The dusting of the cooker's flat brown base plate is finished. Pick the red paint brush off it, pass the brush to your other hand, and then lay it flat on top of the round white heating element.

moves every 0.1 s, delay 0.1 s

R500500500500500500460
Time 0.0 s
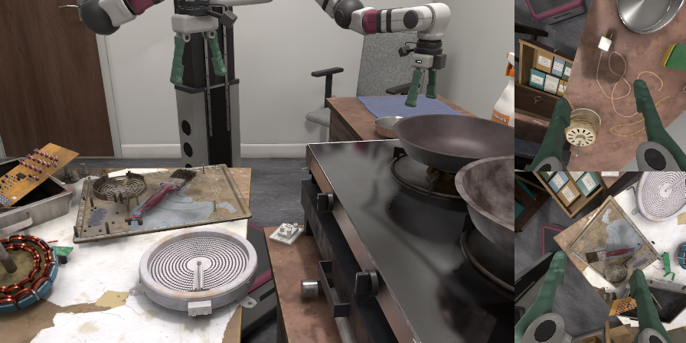C525 R468557486500600500428500431100e414525508 L610589548500600500572500569100e565534590

R498504500499503500460
R494510499498507500460
R488521497497514499500
R481532495495522499500
R475541494492528499460
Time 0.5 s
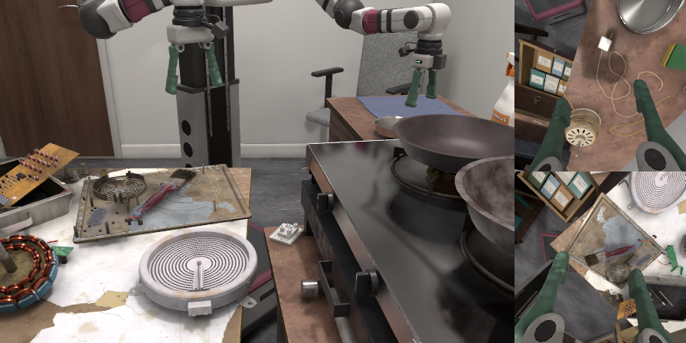C525 R464564485501600497417499444092e412528512 L611589548500600500572500569100e565534590

R472546494491532498463
R469548494490534498500
R468548495489535499500
R469546496489533499500
R472542497489530499500
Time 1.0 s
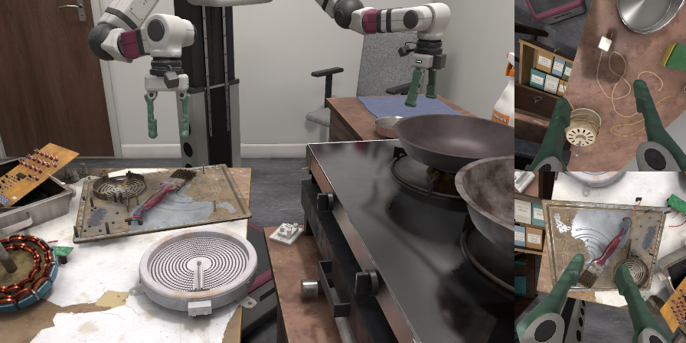C525 R448590482497598480400497503051e407544534 L610589548500600500572500569100e565534589

R478533498491523500500
R485523499494516500500
R493512499496509500500
R498504500
hold
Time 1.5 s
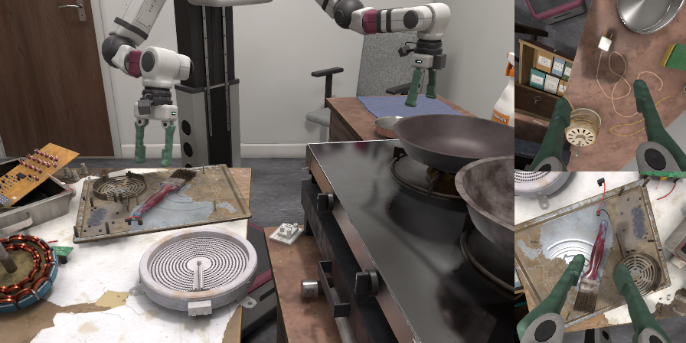C525 R439603481490595471406500535051e410552547 L610589548500600500572500569100e565534590

hold
hold
R500505498
R500511496
R500520493
R499527491500499500500
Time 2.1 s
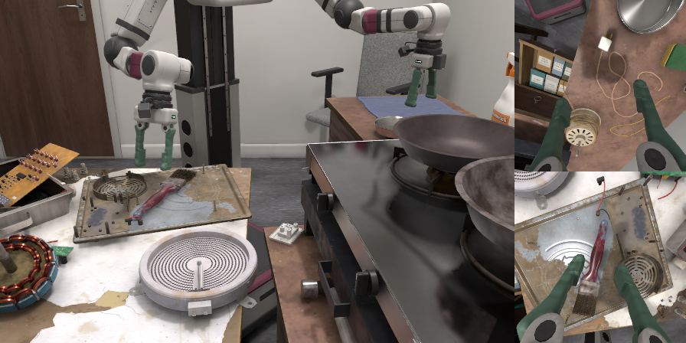C525 R439607480489595471406500535051e413554548 L610589548500600500572500569100e565534590

R499530490
R499529491
R498524493
R499518494500500500460
R499512496500500500460
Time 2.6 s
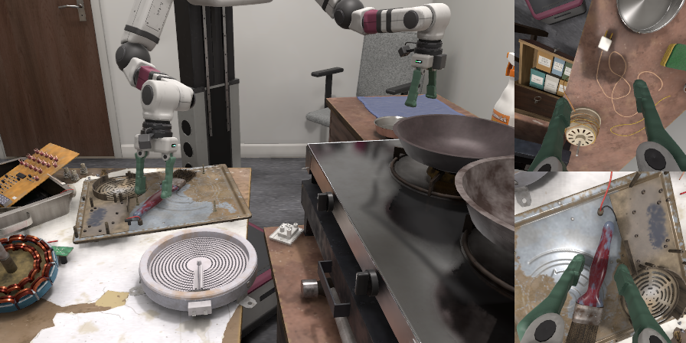C525 R439621476490595471406500534051e419557546 L610589548500600500572500569100e565534590

R499508498500500500460
hold
hold
R499501500500500500490
R499501500500500500461
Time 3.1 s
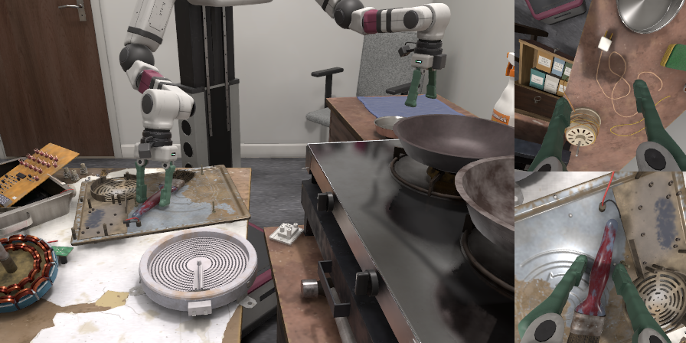C525 R438624474490595471406500534039e421557545 L610589548500600500572500569100e565534590

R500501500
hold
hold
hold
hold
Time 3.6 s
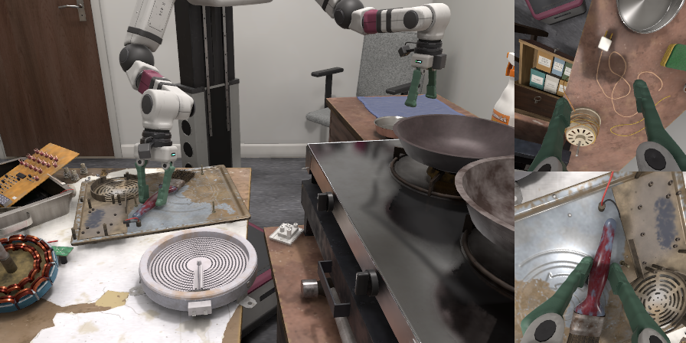C525 R438624474490595471406500534026e421557545 L610589548500600500572500569100e565534590

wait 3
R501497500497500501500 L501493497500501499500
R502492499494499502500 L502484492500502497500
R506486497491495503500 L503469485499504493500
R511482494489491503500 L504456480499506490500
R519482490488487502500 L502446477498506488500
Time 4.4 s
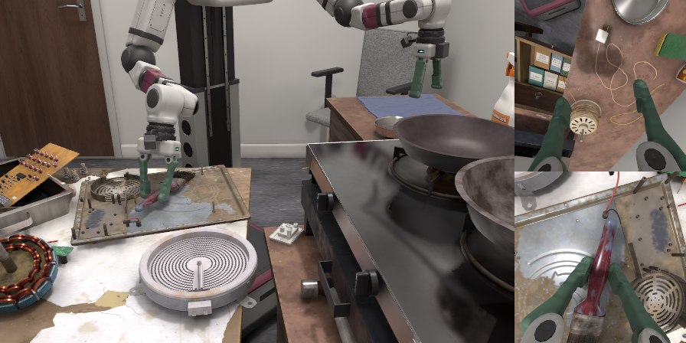C525 R441620473488591461404500529026e421558549 L612579543508600499575495566100e565533587

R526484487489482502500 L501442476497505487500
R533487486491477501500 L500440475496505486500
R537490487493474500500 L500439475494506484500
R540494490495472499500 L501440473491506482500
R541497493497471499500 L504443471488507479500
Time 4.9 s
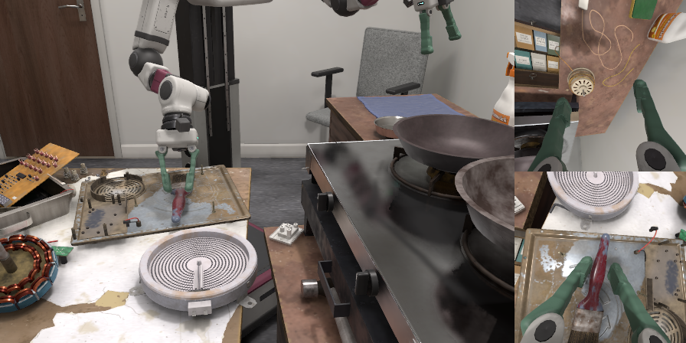C525 R457613467507583444401500488027e425561551 L612546530534593488578479559100e561525579

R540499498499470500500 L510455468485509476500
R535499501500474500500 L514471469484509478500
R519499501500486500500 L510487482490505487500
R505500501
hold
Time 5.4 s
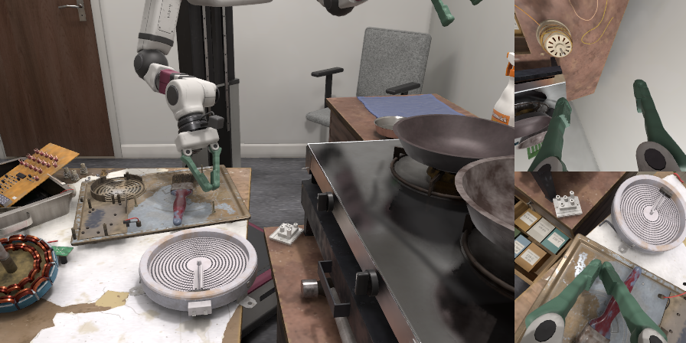C525 R474612466528582450413499450000e429561547 L617528516559572464576466556100e556524576

hold
R495499501502503501540 L499499500
R489499503505507502540
R480498506509513502540
R472497508512519503540
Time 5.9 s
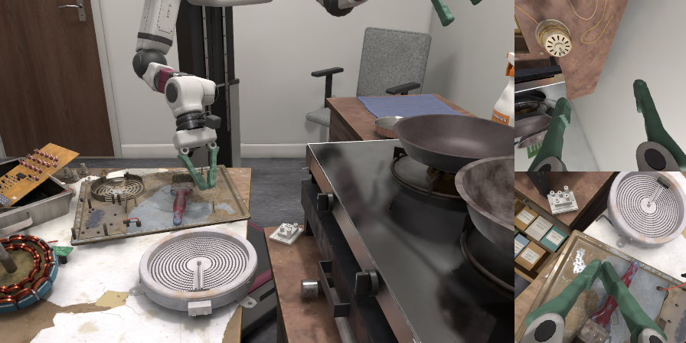C525 R470612467523585453410501457000e429561547 L616528516559572464576466556100e556524576

R468496509514521504540 L500500501
R469496509513520504540
R477498507510515504539
R486499504507509503500
R494499501504504501500
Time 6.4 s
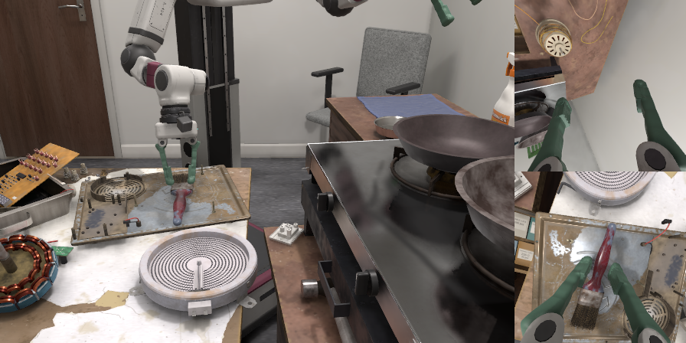C525 R456610471504594467401500489033e423557543 L616528516559572464576466555100e556524576

R498499500
L500500500
hold
hold
R500504499
R500510498
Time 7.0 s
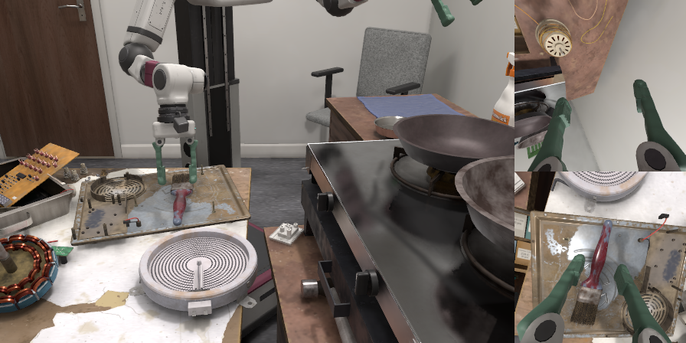C525 R454610471503595470400500491050e422557541 L616528516559572464576466556100e556524576

R501516496
R501519495
R501520494
R501519495
R501515495
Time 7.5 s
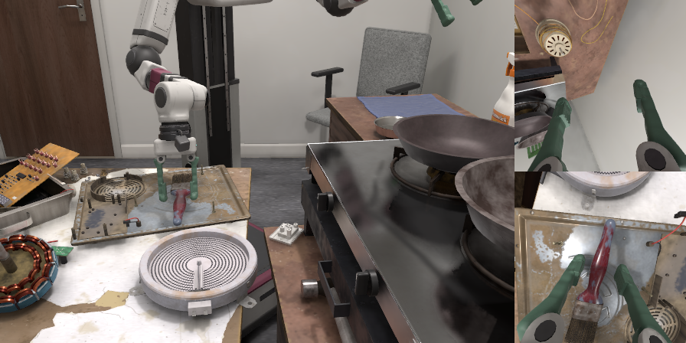C525 R455620469503595470400500491050e426558540 L616528516559572464576466556100e556524576

R500512496499500500460
R500508498499500500460
R500505499500500500460
hold
R499504501500501500490
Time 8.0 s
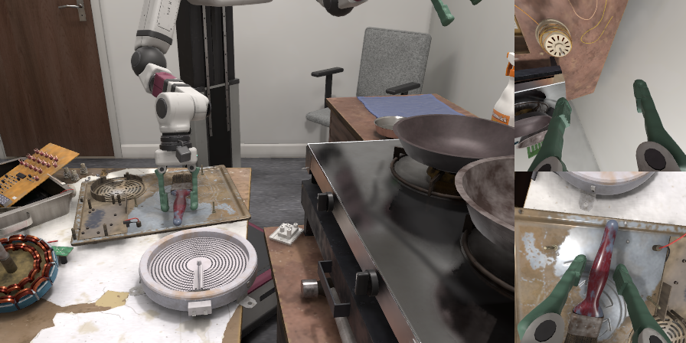C525 R455624467503595469400500491043e430559539 L617528517559572464576466556100e556524576

R500504500500501500462
hold
hold
hold
hold
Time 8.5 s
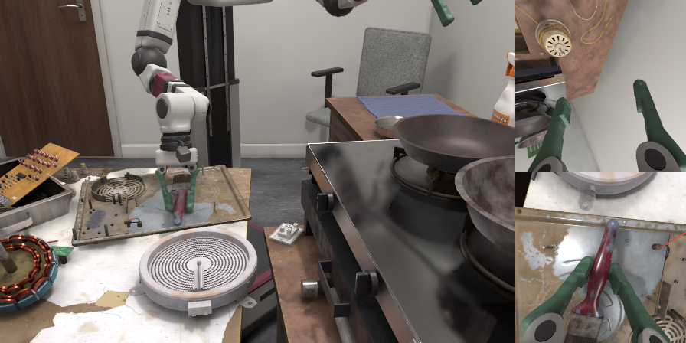C525 R455624467503595469400500491026e430559539 L617528517559572464576466556100e556524576

hold
R499501500 L502502496499501498500
R499499500 L505503492497502496500
R500496500498500500500 L509506487494503492500
R501492501495499499500 L511508483491505488500
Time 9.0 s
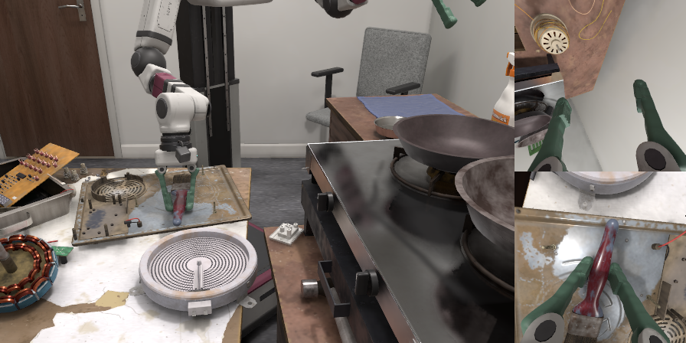C525 R455624467503595468400500491025e430559539 L618529514561568460575464555100e555525576

R505488502492497499500 L512508482490507485500
R510484501490494499500 L511507482489508484500
R516484501489490498500 L508506482489509483500
R521486502490486498500 L504504483489510483500
R526487502491483497500 L500503485490511482500
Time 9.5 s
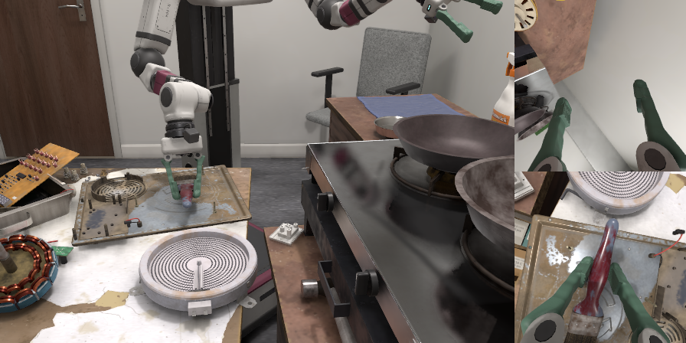C525 R460617468510588454402500479025e427560546 L624533504570540441571453552100e552534580

R530489503492480497500 L496501486490512482500
R531493505495478498500 L490501488490514483500
R531497507498478499500 L487500490491514483500
R528498507500480499500 L485500492493513485500
R523499507500482500500 L484501494495513488500
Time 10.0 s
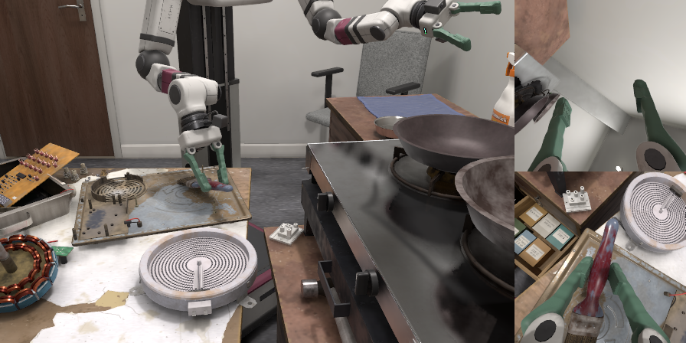C525 R477613470532583453417500444025e430562550 L619533497561506421566439545100e550542586

R519500507500484500500 L484500496495512489460
R515500507500487499500 L487500498496509491460
R512500507501489500500e502500497 L487501498497508493460e494506504
R510500507501490500500e501505497 L485501498497509493500e495512506
R510500506500491500500 L486502497498510493500e496511506
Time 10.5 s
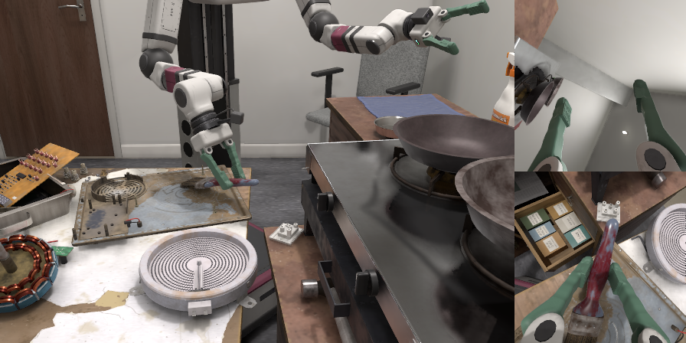C525 R486613474543583464435500424025e433561548 L611534495546490412561431539098e548544590

R510499506500490500500 L486500497498510493460e496507508
R512500510500487500500 L479502499498513491465e505503506
R514499512500484500500 L472502499497516489500e504502507
R515500515500482500500 L465503501497519487500e504502506
R515500519501479500500 L456505503497523485500e505503506
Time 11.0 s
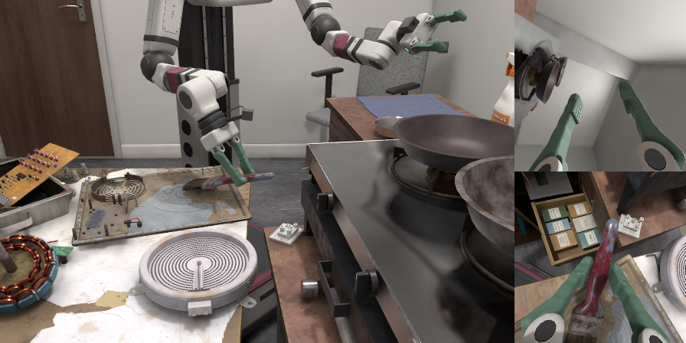C525 R493613479550583475456499410025e434562546 L599535494520479404556422529056e550547593

R514500521501477500500 L448506505497526484500e505501505
R512500522500477500500 L443507507497529483500e507499502
R509501523500477501500 L439507510498531481500e509495498
R507503523501477503500 L435508512499534480500e510491494
R505507521501478505500 L433508514500536479500e510486488
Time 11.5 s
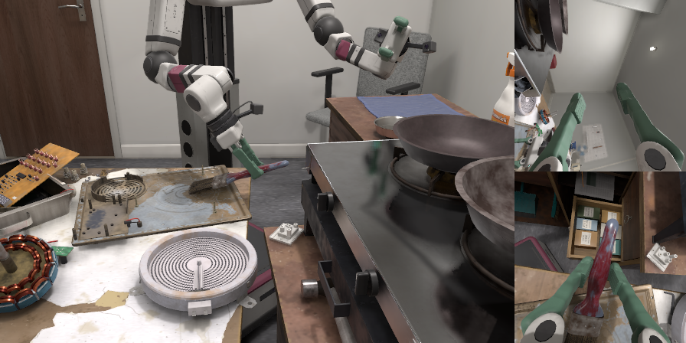C525 R499613491555583498498499400025e436562545 L568539498463478410538408507052e552548595

R504510518500481507500 L433507515501537477500e509482483
R503511514499486508500 L435505516501537476500e507477478
R501513510498491510500 L441502515501534477500e503474474
R501512506497494509500 L452500512501529480500e500474475
R501509503498498507500 L468500508501520486500e499480481
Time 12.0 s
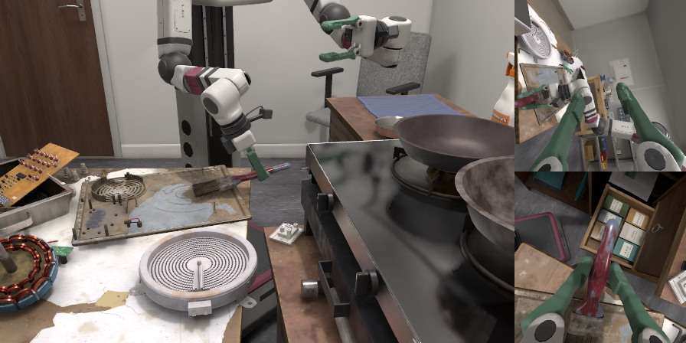C525 R501619499541591511526500404025e445563545 L534542506412506452496400494052e555538586

R501505501499500504500 L482499505500512491500e499487488
Le484509501
L499499501e484514504
Le484515505
R500500500 Le484515505
R500500500500500501500
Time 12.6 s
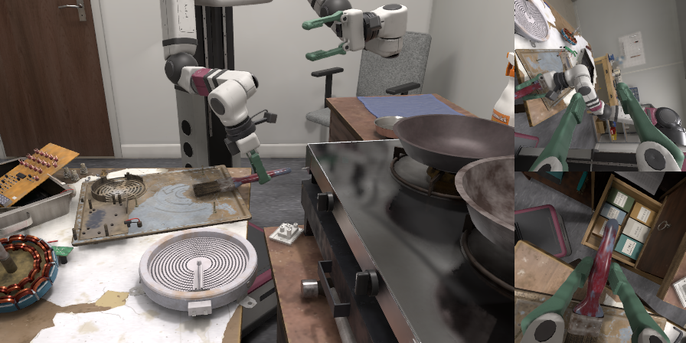C525 R502621500536593510527500404025e449564546 L527542508407517466484401495052e555533581

R500500500
hold
R499502500
R499503500500500500512
hold
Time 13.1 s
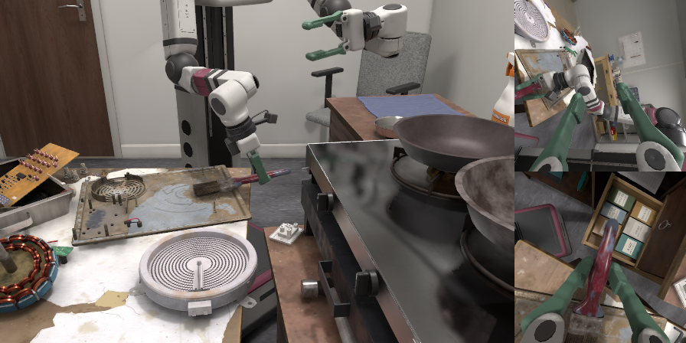C525 R501622500535593510527500404025e450564546 L527542508407517466484401495052e554533581

hold
hold
hold
hold
R499498500500500500513
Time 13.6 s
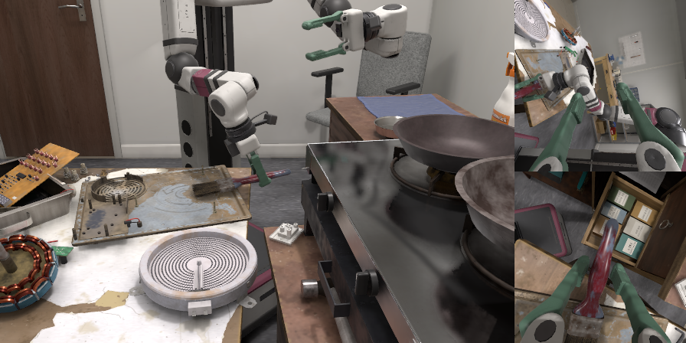C525 R501622500535593510527500404037e450564546 L527542508407517466484401495052e554533581

R498495499
R496491498500500499500
R493484496500498498500
R489478492501496497528
R486474486503494494500
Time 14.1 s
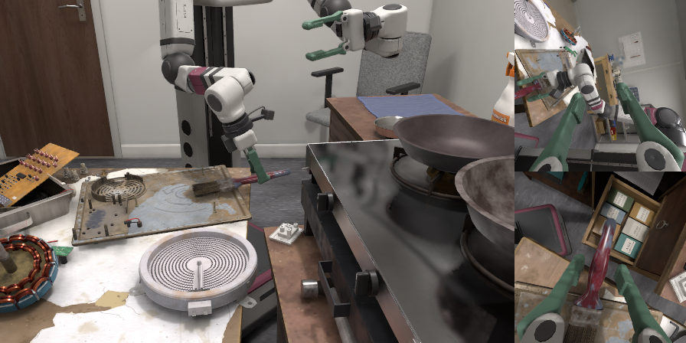C525 R499618499537592511528500404050e447563545 L527542508407516466484401495052e554533581

R483472481504491492500
R483472478504489491500
R485475480503490491500
R489482486503493494500
R494489492502496496500
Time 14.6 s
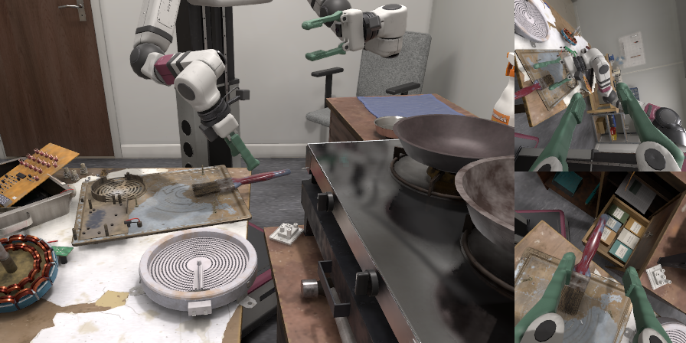C525 R490603488547585523545500410078e429552526 L527542507407517466484401495052e554533581

hold
hold
hold
hold
hold
L500501500
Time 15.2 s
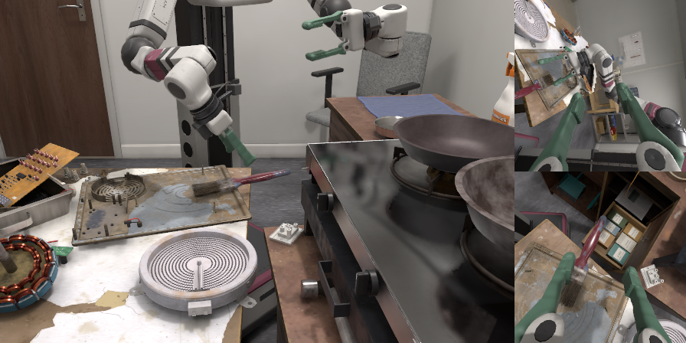C525 R489601487548584525547500412078e428551525 L527542508407517466484401495052e554533581

L500503500
R500499500e498503499 L500504500e500504499
Re496505498 L500505501e500507499
Re496506498 L500506500e500508500
Re496506497 L500508500e500508499
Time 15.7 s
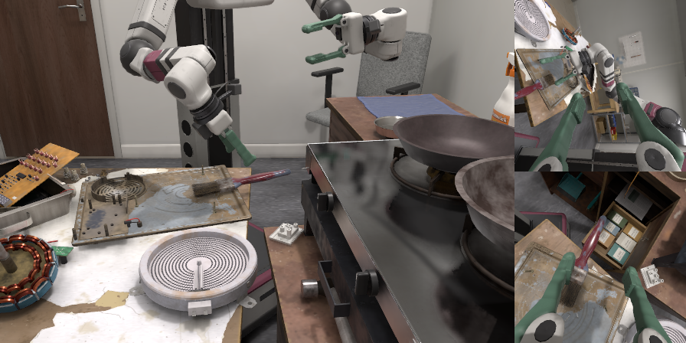C525 R489601487548584525546500411078e428552524 L527544508407517466484401495052e554534581

Re495506497 L500510500e500510499
Re495507496 L500511501e500511500
Re494508496 L500512501e500512500
R500499500e494508495 L500514500e500514499
Re493509494 L500515500e500515499
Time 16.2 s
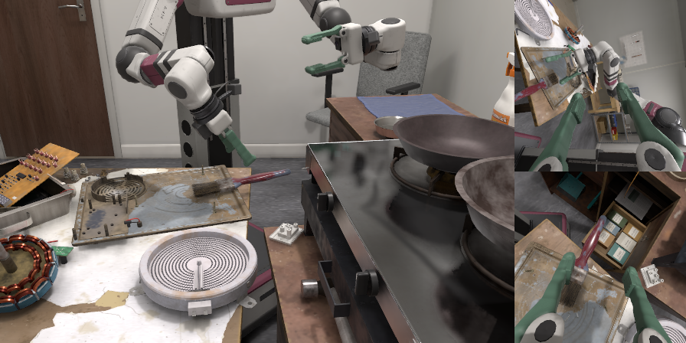C525 R489601487548584525546500411078e425556523 L527550508407516466484401495052e554540581

Re493509493 L500516500e500516499
Re493508493 L500517500e500517499
Re493508492 L500518500e500518499
Re493508492 L500518500e500518499
Re493507492 L500519500e500518499
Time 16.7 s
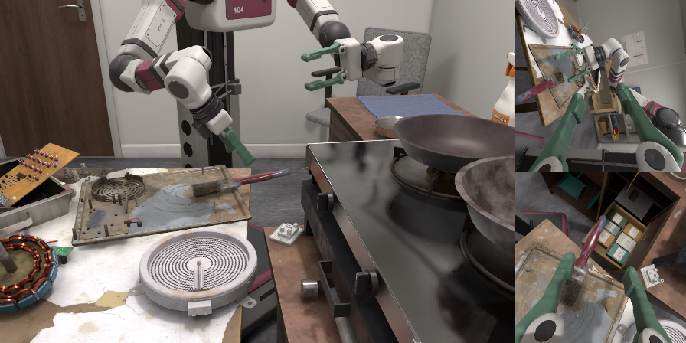C525 R489601487548584525546500411078e421560519 L527560507407516466484401495052e554550581

Re493506492 L500520500e500518500
Re493506492 L500521501e500518500
Re493505492 L500522501e500518499
Re493505491 L500520500e500518499
Re493504491 L500519500e500519499
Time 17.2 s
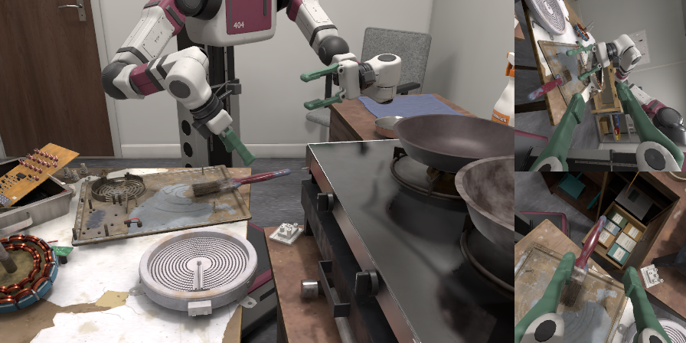C525 R489600487548584525546500411078e417564515 L527572508407516466484401495052e554560581

Re494503491 L500518500e500519499
Re494503491 L500518500e500519499
Re494502491 L500519500e500519499
Re495502492 L500519501e500519500
Re495501493 L500519501e500518500
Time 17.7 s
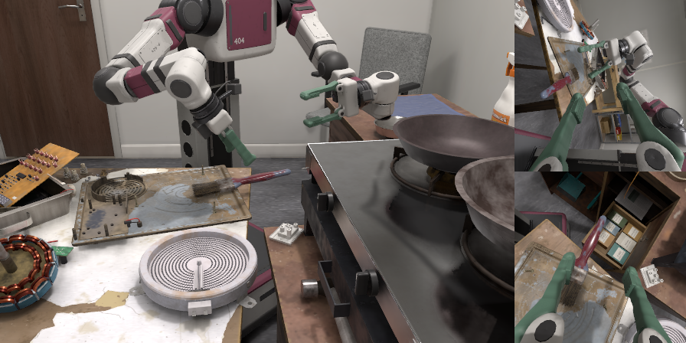C525 R489600486548584525546500411078e414566510 L527582507407516466484401495052e554570581

Re496501493 L500517500e500517499
Re496501493 L500517500e500517499
Re496500494 L500517500e500518499
Re496500494 L500518500e500518500
Re497500495 L500517500e500518499
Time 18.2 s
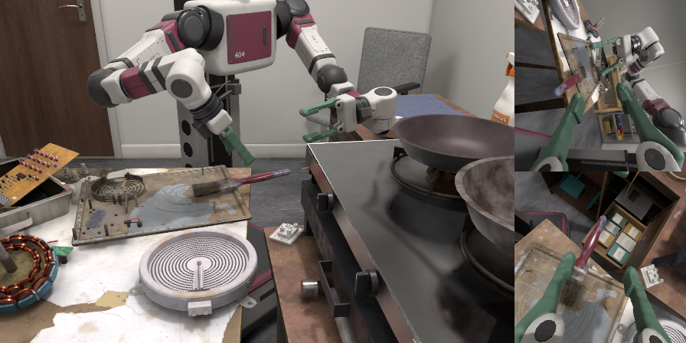C525 R489600487548584525546500411078e411566507 L527592507407516466484401495052e554580581

Re497500495 L500518501e500518500
Re498501496 L500517501e500517500
Re498501496 L500516500e501516499
Re498501497 L500517500e501517499
Re499502497 L500517500e500518499
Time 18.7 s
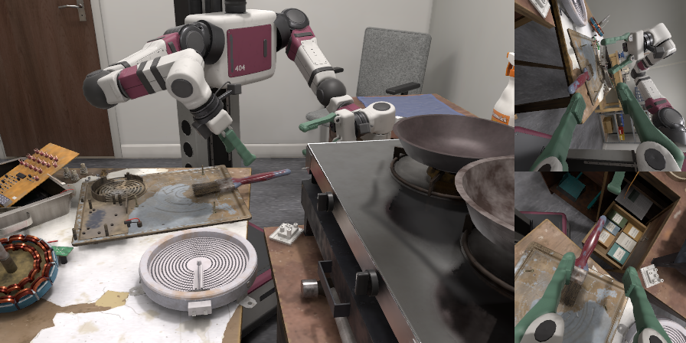C525 R489600487548584525547500411078e410566504 L527602508407516466484401495052e554590581

Re499502497 L500517500e500518500
R500500500e499503498 L500516500e500518499
Re500503498 L500515501e501518500
Re500504498 L500513501e501517500
R500501501e500504499 L500512500e501515499
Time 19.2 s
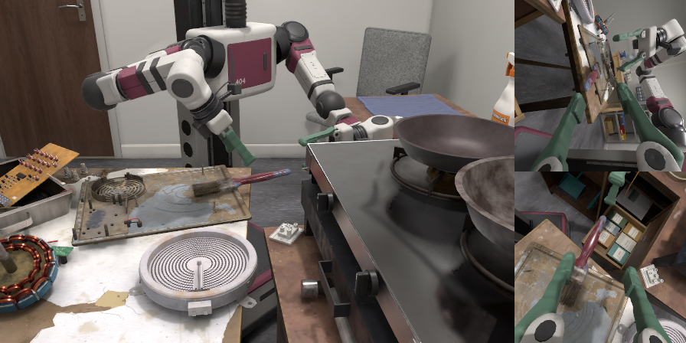C525 R489600486548584525547500411078e409567503 L527611508407516466484401495052e554600581

Re500504499 L500511500e501513499
Re501504499 L500510500e501510499
Re501504499 L500508500e501508499
L500507500e501507499
L500505501e500506499
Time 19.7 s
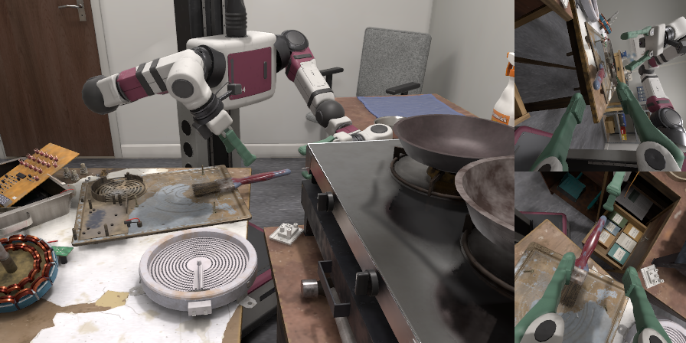C525 R489601487548584525547500411078e410569502 L527616507407516466484401495052e554607581

L500504501e500504499
Le501501499
hold
hold
L495502499500501500500
L490503497
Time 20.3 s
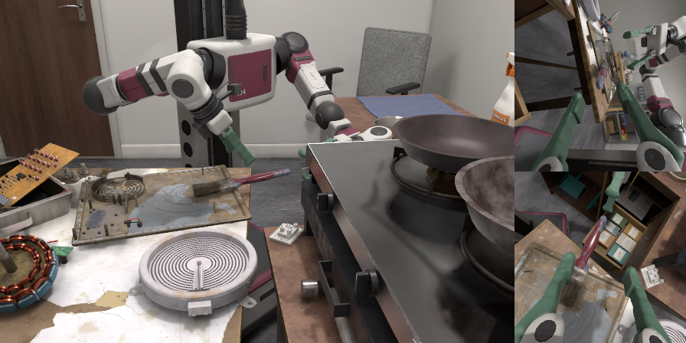C525 R489601487548584525547500411078e410569502 L527617508407516466484401495052e554609581

L483503494500501500500
L477504493500502500500
L476504493
L479504493500500500460
R500500500 L485503495500500500460
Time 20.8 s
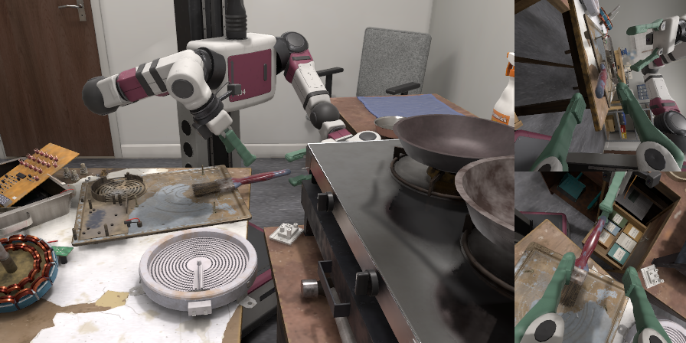C525 R489601487548584525547500411078e410569502 L517619504406516469484401495052e549608578

L491502497500500500460
hold
L499500500500500500460
L500500500500500500460
hold
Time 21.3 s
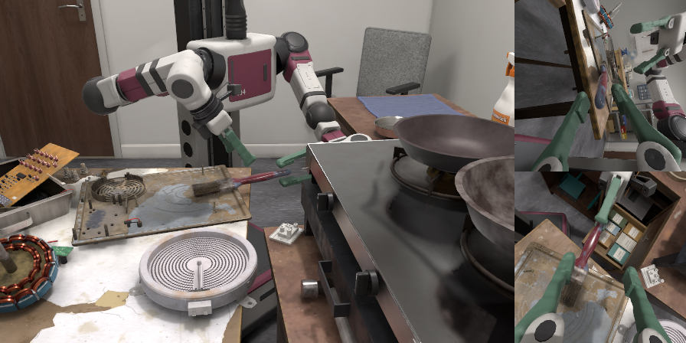C525 R489601487548584525547500412078e410569502 L512620503406516469484401495033e547608577

hold
hold
hold
R497499502499501503500 L501495501
R494499504498503506500 L502490501500500501500
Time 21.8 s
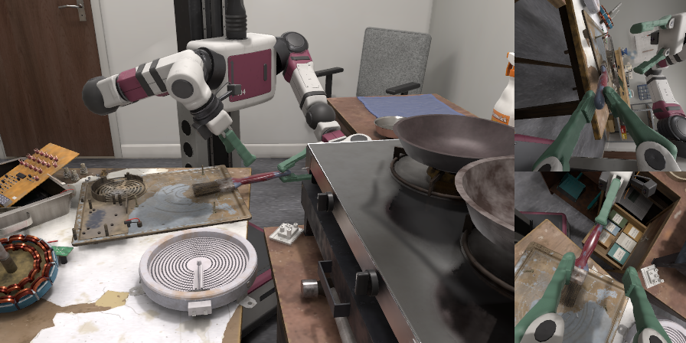C525 R489601487548584525547500412078e410569502 L512620503406516469484401495011e547607577

R490497508496506509500 L504482502499500503500
R486496511495509512500 L506475502498500505500
R484496512494509514500 L506477502498500505500
R484496511494509514500 L505483502499500504500
R488497507496507511500 L503491501
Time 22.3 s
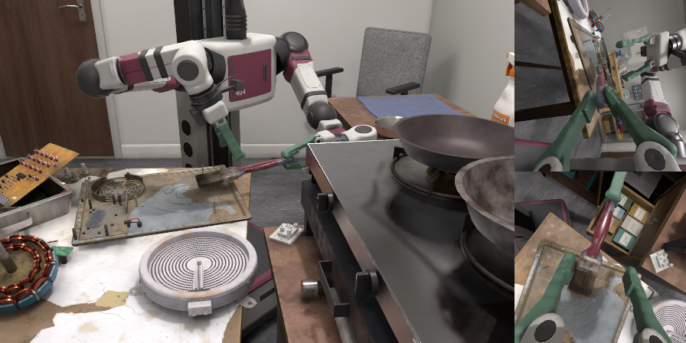C525 R483599491534593513535500406078e407559505 L515611504406511468489401497010e548607577

R492498504498504507500
R497499502499502503500 L500500500500500501500
R499500501
R500500501
hold
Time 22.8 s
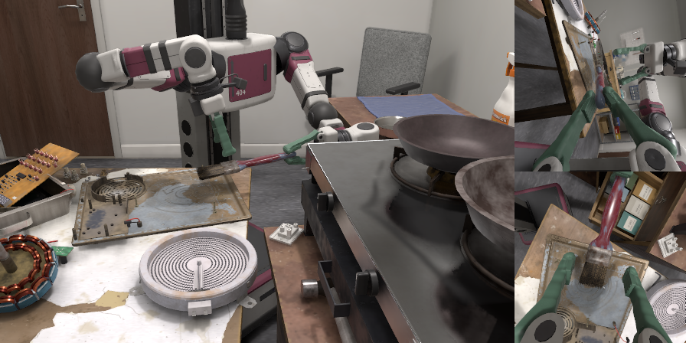C525 R479598493524597506528499404078e407556505 L515608504406509468492400497010e548607577

hold
R501503501
R501508501501500499500
R502514501501500497500
R503518501501500495500
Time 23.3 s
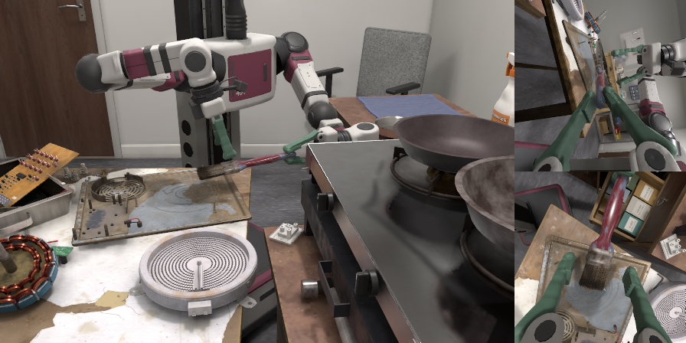C525 R480601494525597507528500404078e407557505 L515608504406509468492400497010e548607577

R504520502501500496500
R504520501501500497500
R505517501
R504514501500501499460
R503509501500501499460
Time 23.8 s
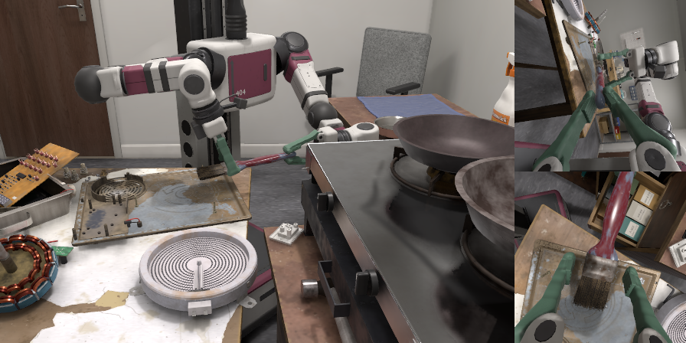C525 R482611494531595509528500404078e405564506 L515609504406509468492400497010e548607577

R502505501500500500460
R501503501499500500460
R500501500499500500460
R500500500500500500460
R500499500500500500460
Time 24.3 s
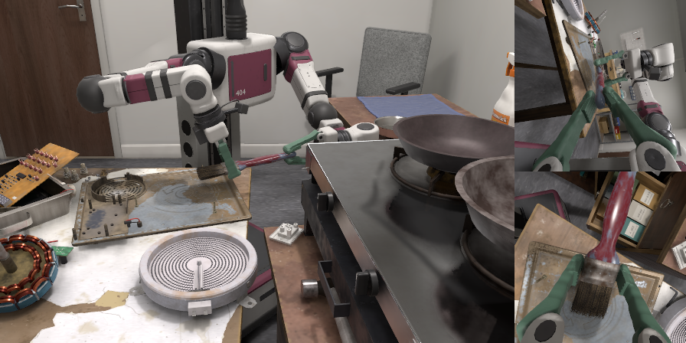C525 R483613494531595509527500404052e406569505 L515608504406509468492400497010e548607577

R500499500500500500490
R500500500500500500490
R500500500500500500490
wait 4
L500500500500500500515
hold
hold
hold
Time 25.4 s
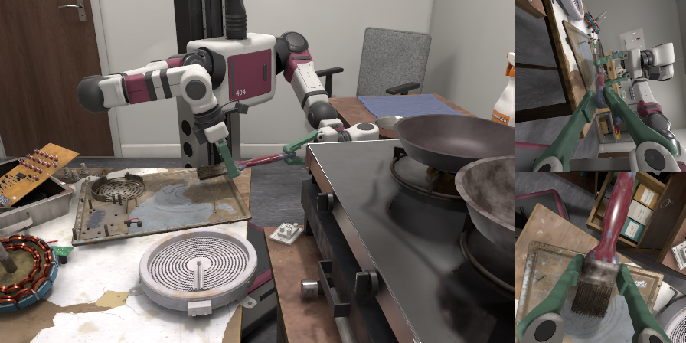C525 R483613494531595509527500404051e406569505 L515609504406509468492400497010e548607577

hold
hold
hold
hold
L503499502500500500534
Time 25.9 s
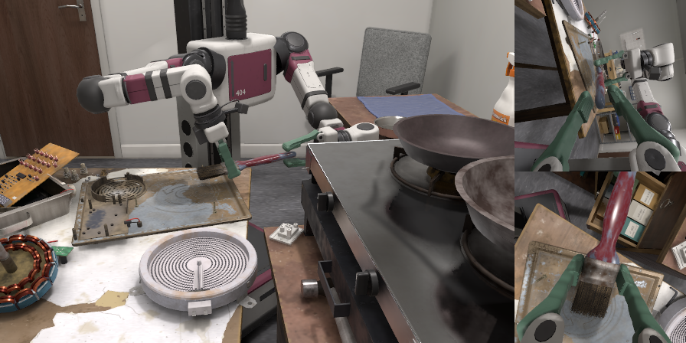C525 R483613494531595509527500404051e406569505 L515609504406509468492400497025e548607577

L508498503
R498499498501501501500 L516498505
R494498493501502502500 L524497508
R487496485501503504500 L528497510
R479493475502506506500 L529497511
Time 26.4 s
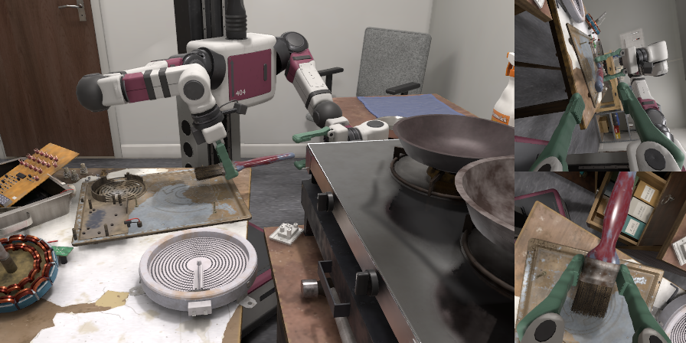C525 R481613492529595509525501403051e405568505 L524607506406509468492400497059e552607578

R473490467503509507500 L526498509
R471489462503510507500 L519499506
R472489457502512506500 L511499503
R475491454500515504500
R479495451498517503500
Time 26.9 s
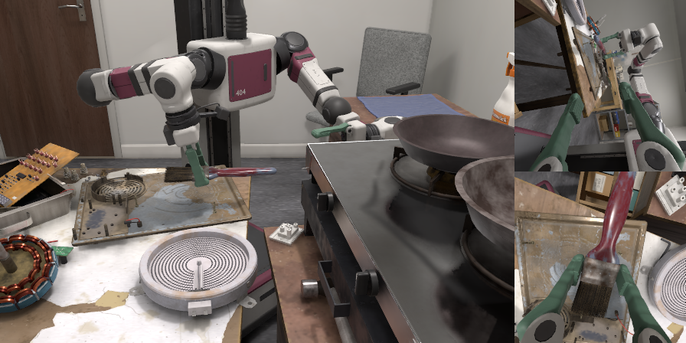C525 R466608471521597510506509401051e406565505 L534607510406509468492400497059e559604580

R485498449497519502500
R492502448496522500500
R498506448495524499500
R503508450495524499500 L500500501
R507509453496524499500
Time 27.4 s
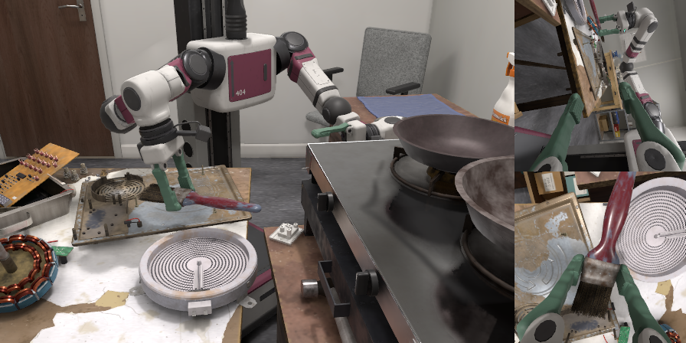C525 R460608443522597497467505406051e420579497 L534607510406509468492400497059e559604580

R508509458496522500500
R508508465496518501500
R506506474497514501500
R504504483498509501500
R502501491498505501500
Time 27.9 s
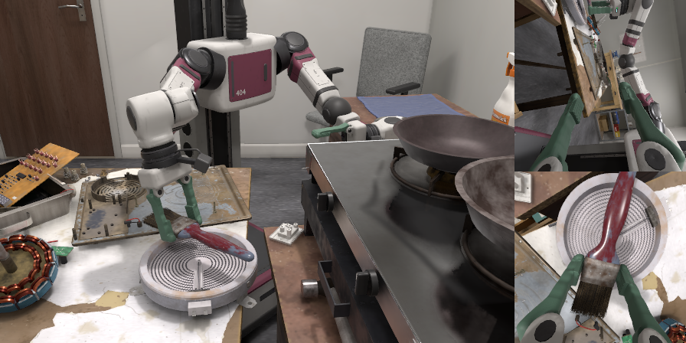C525 R464613425520597486438502422051e443581491 L534607510406509468492400497059e559604580

R502500496
hold
hold
R500499501
hold
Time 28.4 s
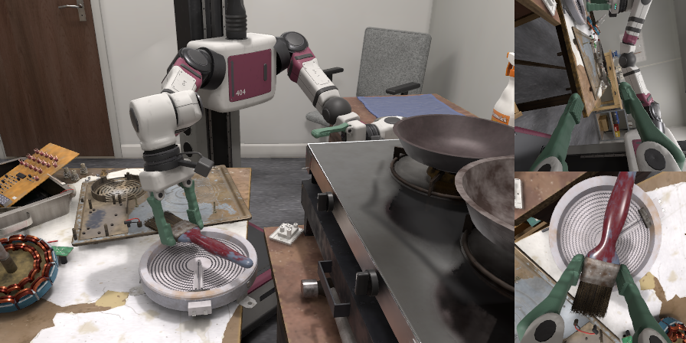C525 R464613423519597484435500424051e446580490 L534607510406509468492400497059e559604580

hold
hold
R501503500
R501506499
R500511499
R500513499
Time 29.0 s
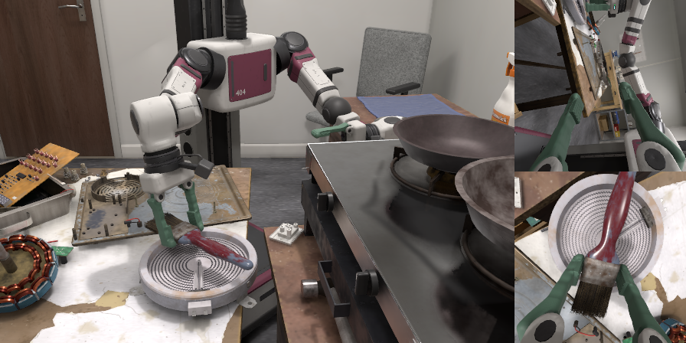C525 R464615423519597485436500424051e447581490 L534607510406509468492400497059e559604580

R500512499
R500509500
R500506500
R500503500500500500515
hold
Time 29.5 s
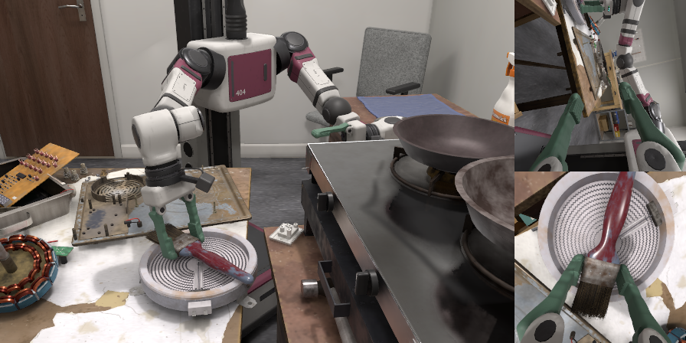C525 R464620423519597484436500424051e447583491 L534607510406509468492400497059e559604580

hold
hold
R501500500
hold
hold
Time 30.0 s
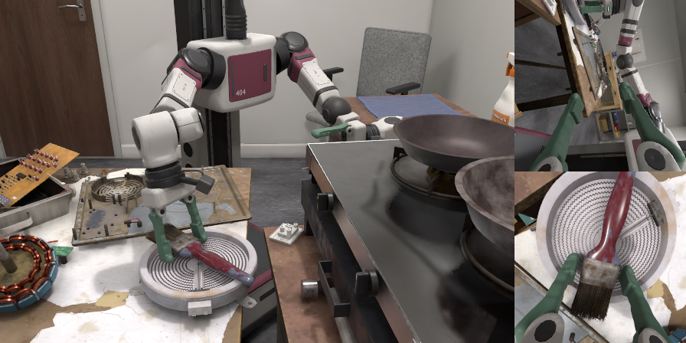C525 R464621423519597485435500424066e447584491 L534607510406509468492400497059e559604580

hold
R500495500500500500534
R500488500
R499476501
R499466501
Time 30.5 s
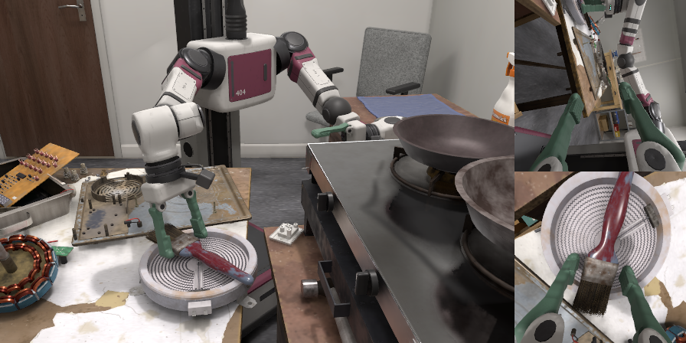C525 R464617423519597485435500424066e447582491 L534607510406509468492400497059e559604580

R500459500
R501458500
R500467501
R500478501
R500490500
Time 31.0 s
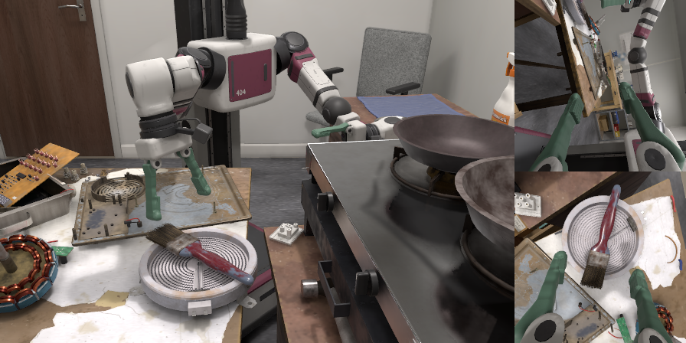C525 R464598423519597484435500424100e452569489 L534607510406509468492400497059e559604580

R500497500
hold
hold
hold
hold
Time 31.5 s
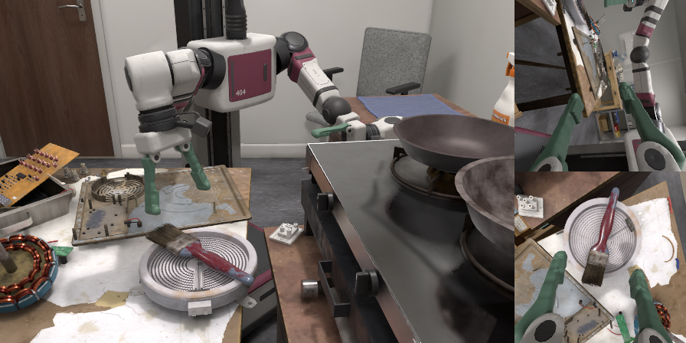C525 R464596423519597485436500424100e453566489 L534607510406509468492400497059e559604580

hold
hold
hold
hold
hold
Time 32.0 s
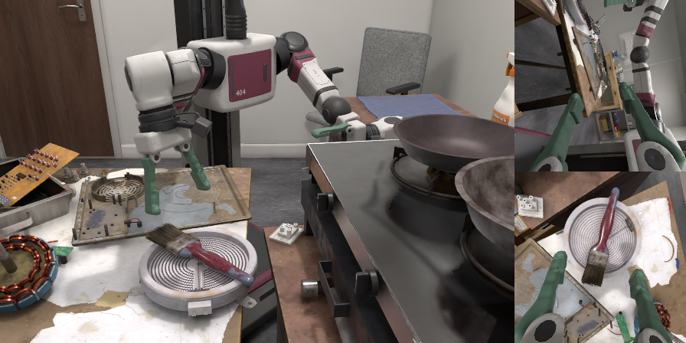C525 R464596423519597485435500424100e453566489 L534607510406509468492400497059e559604580

done
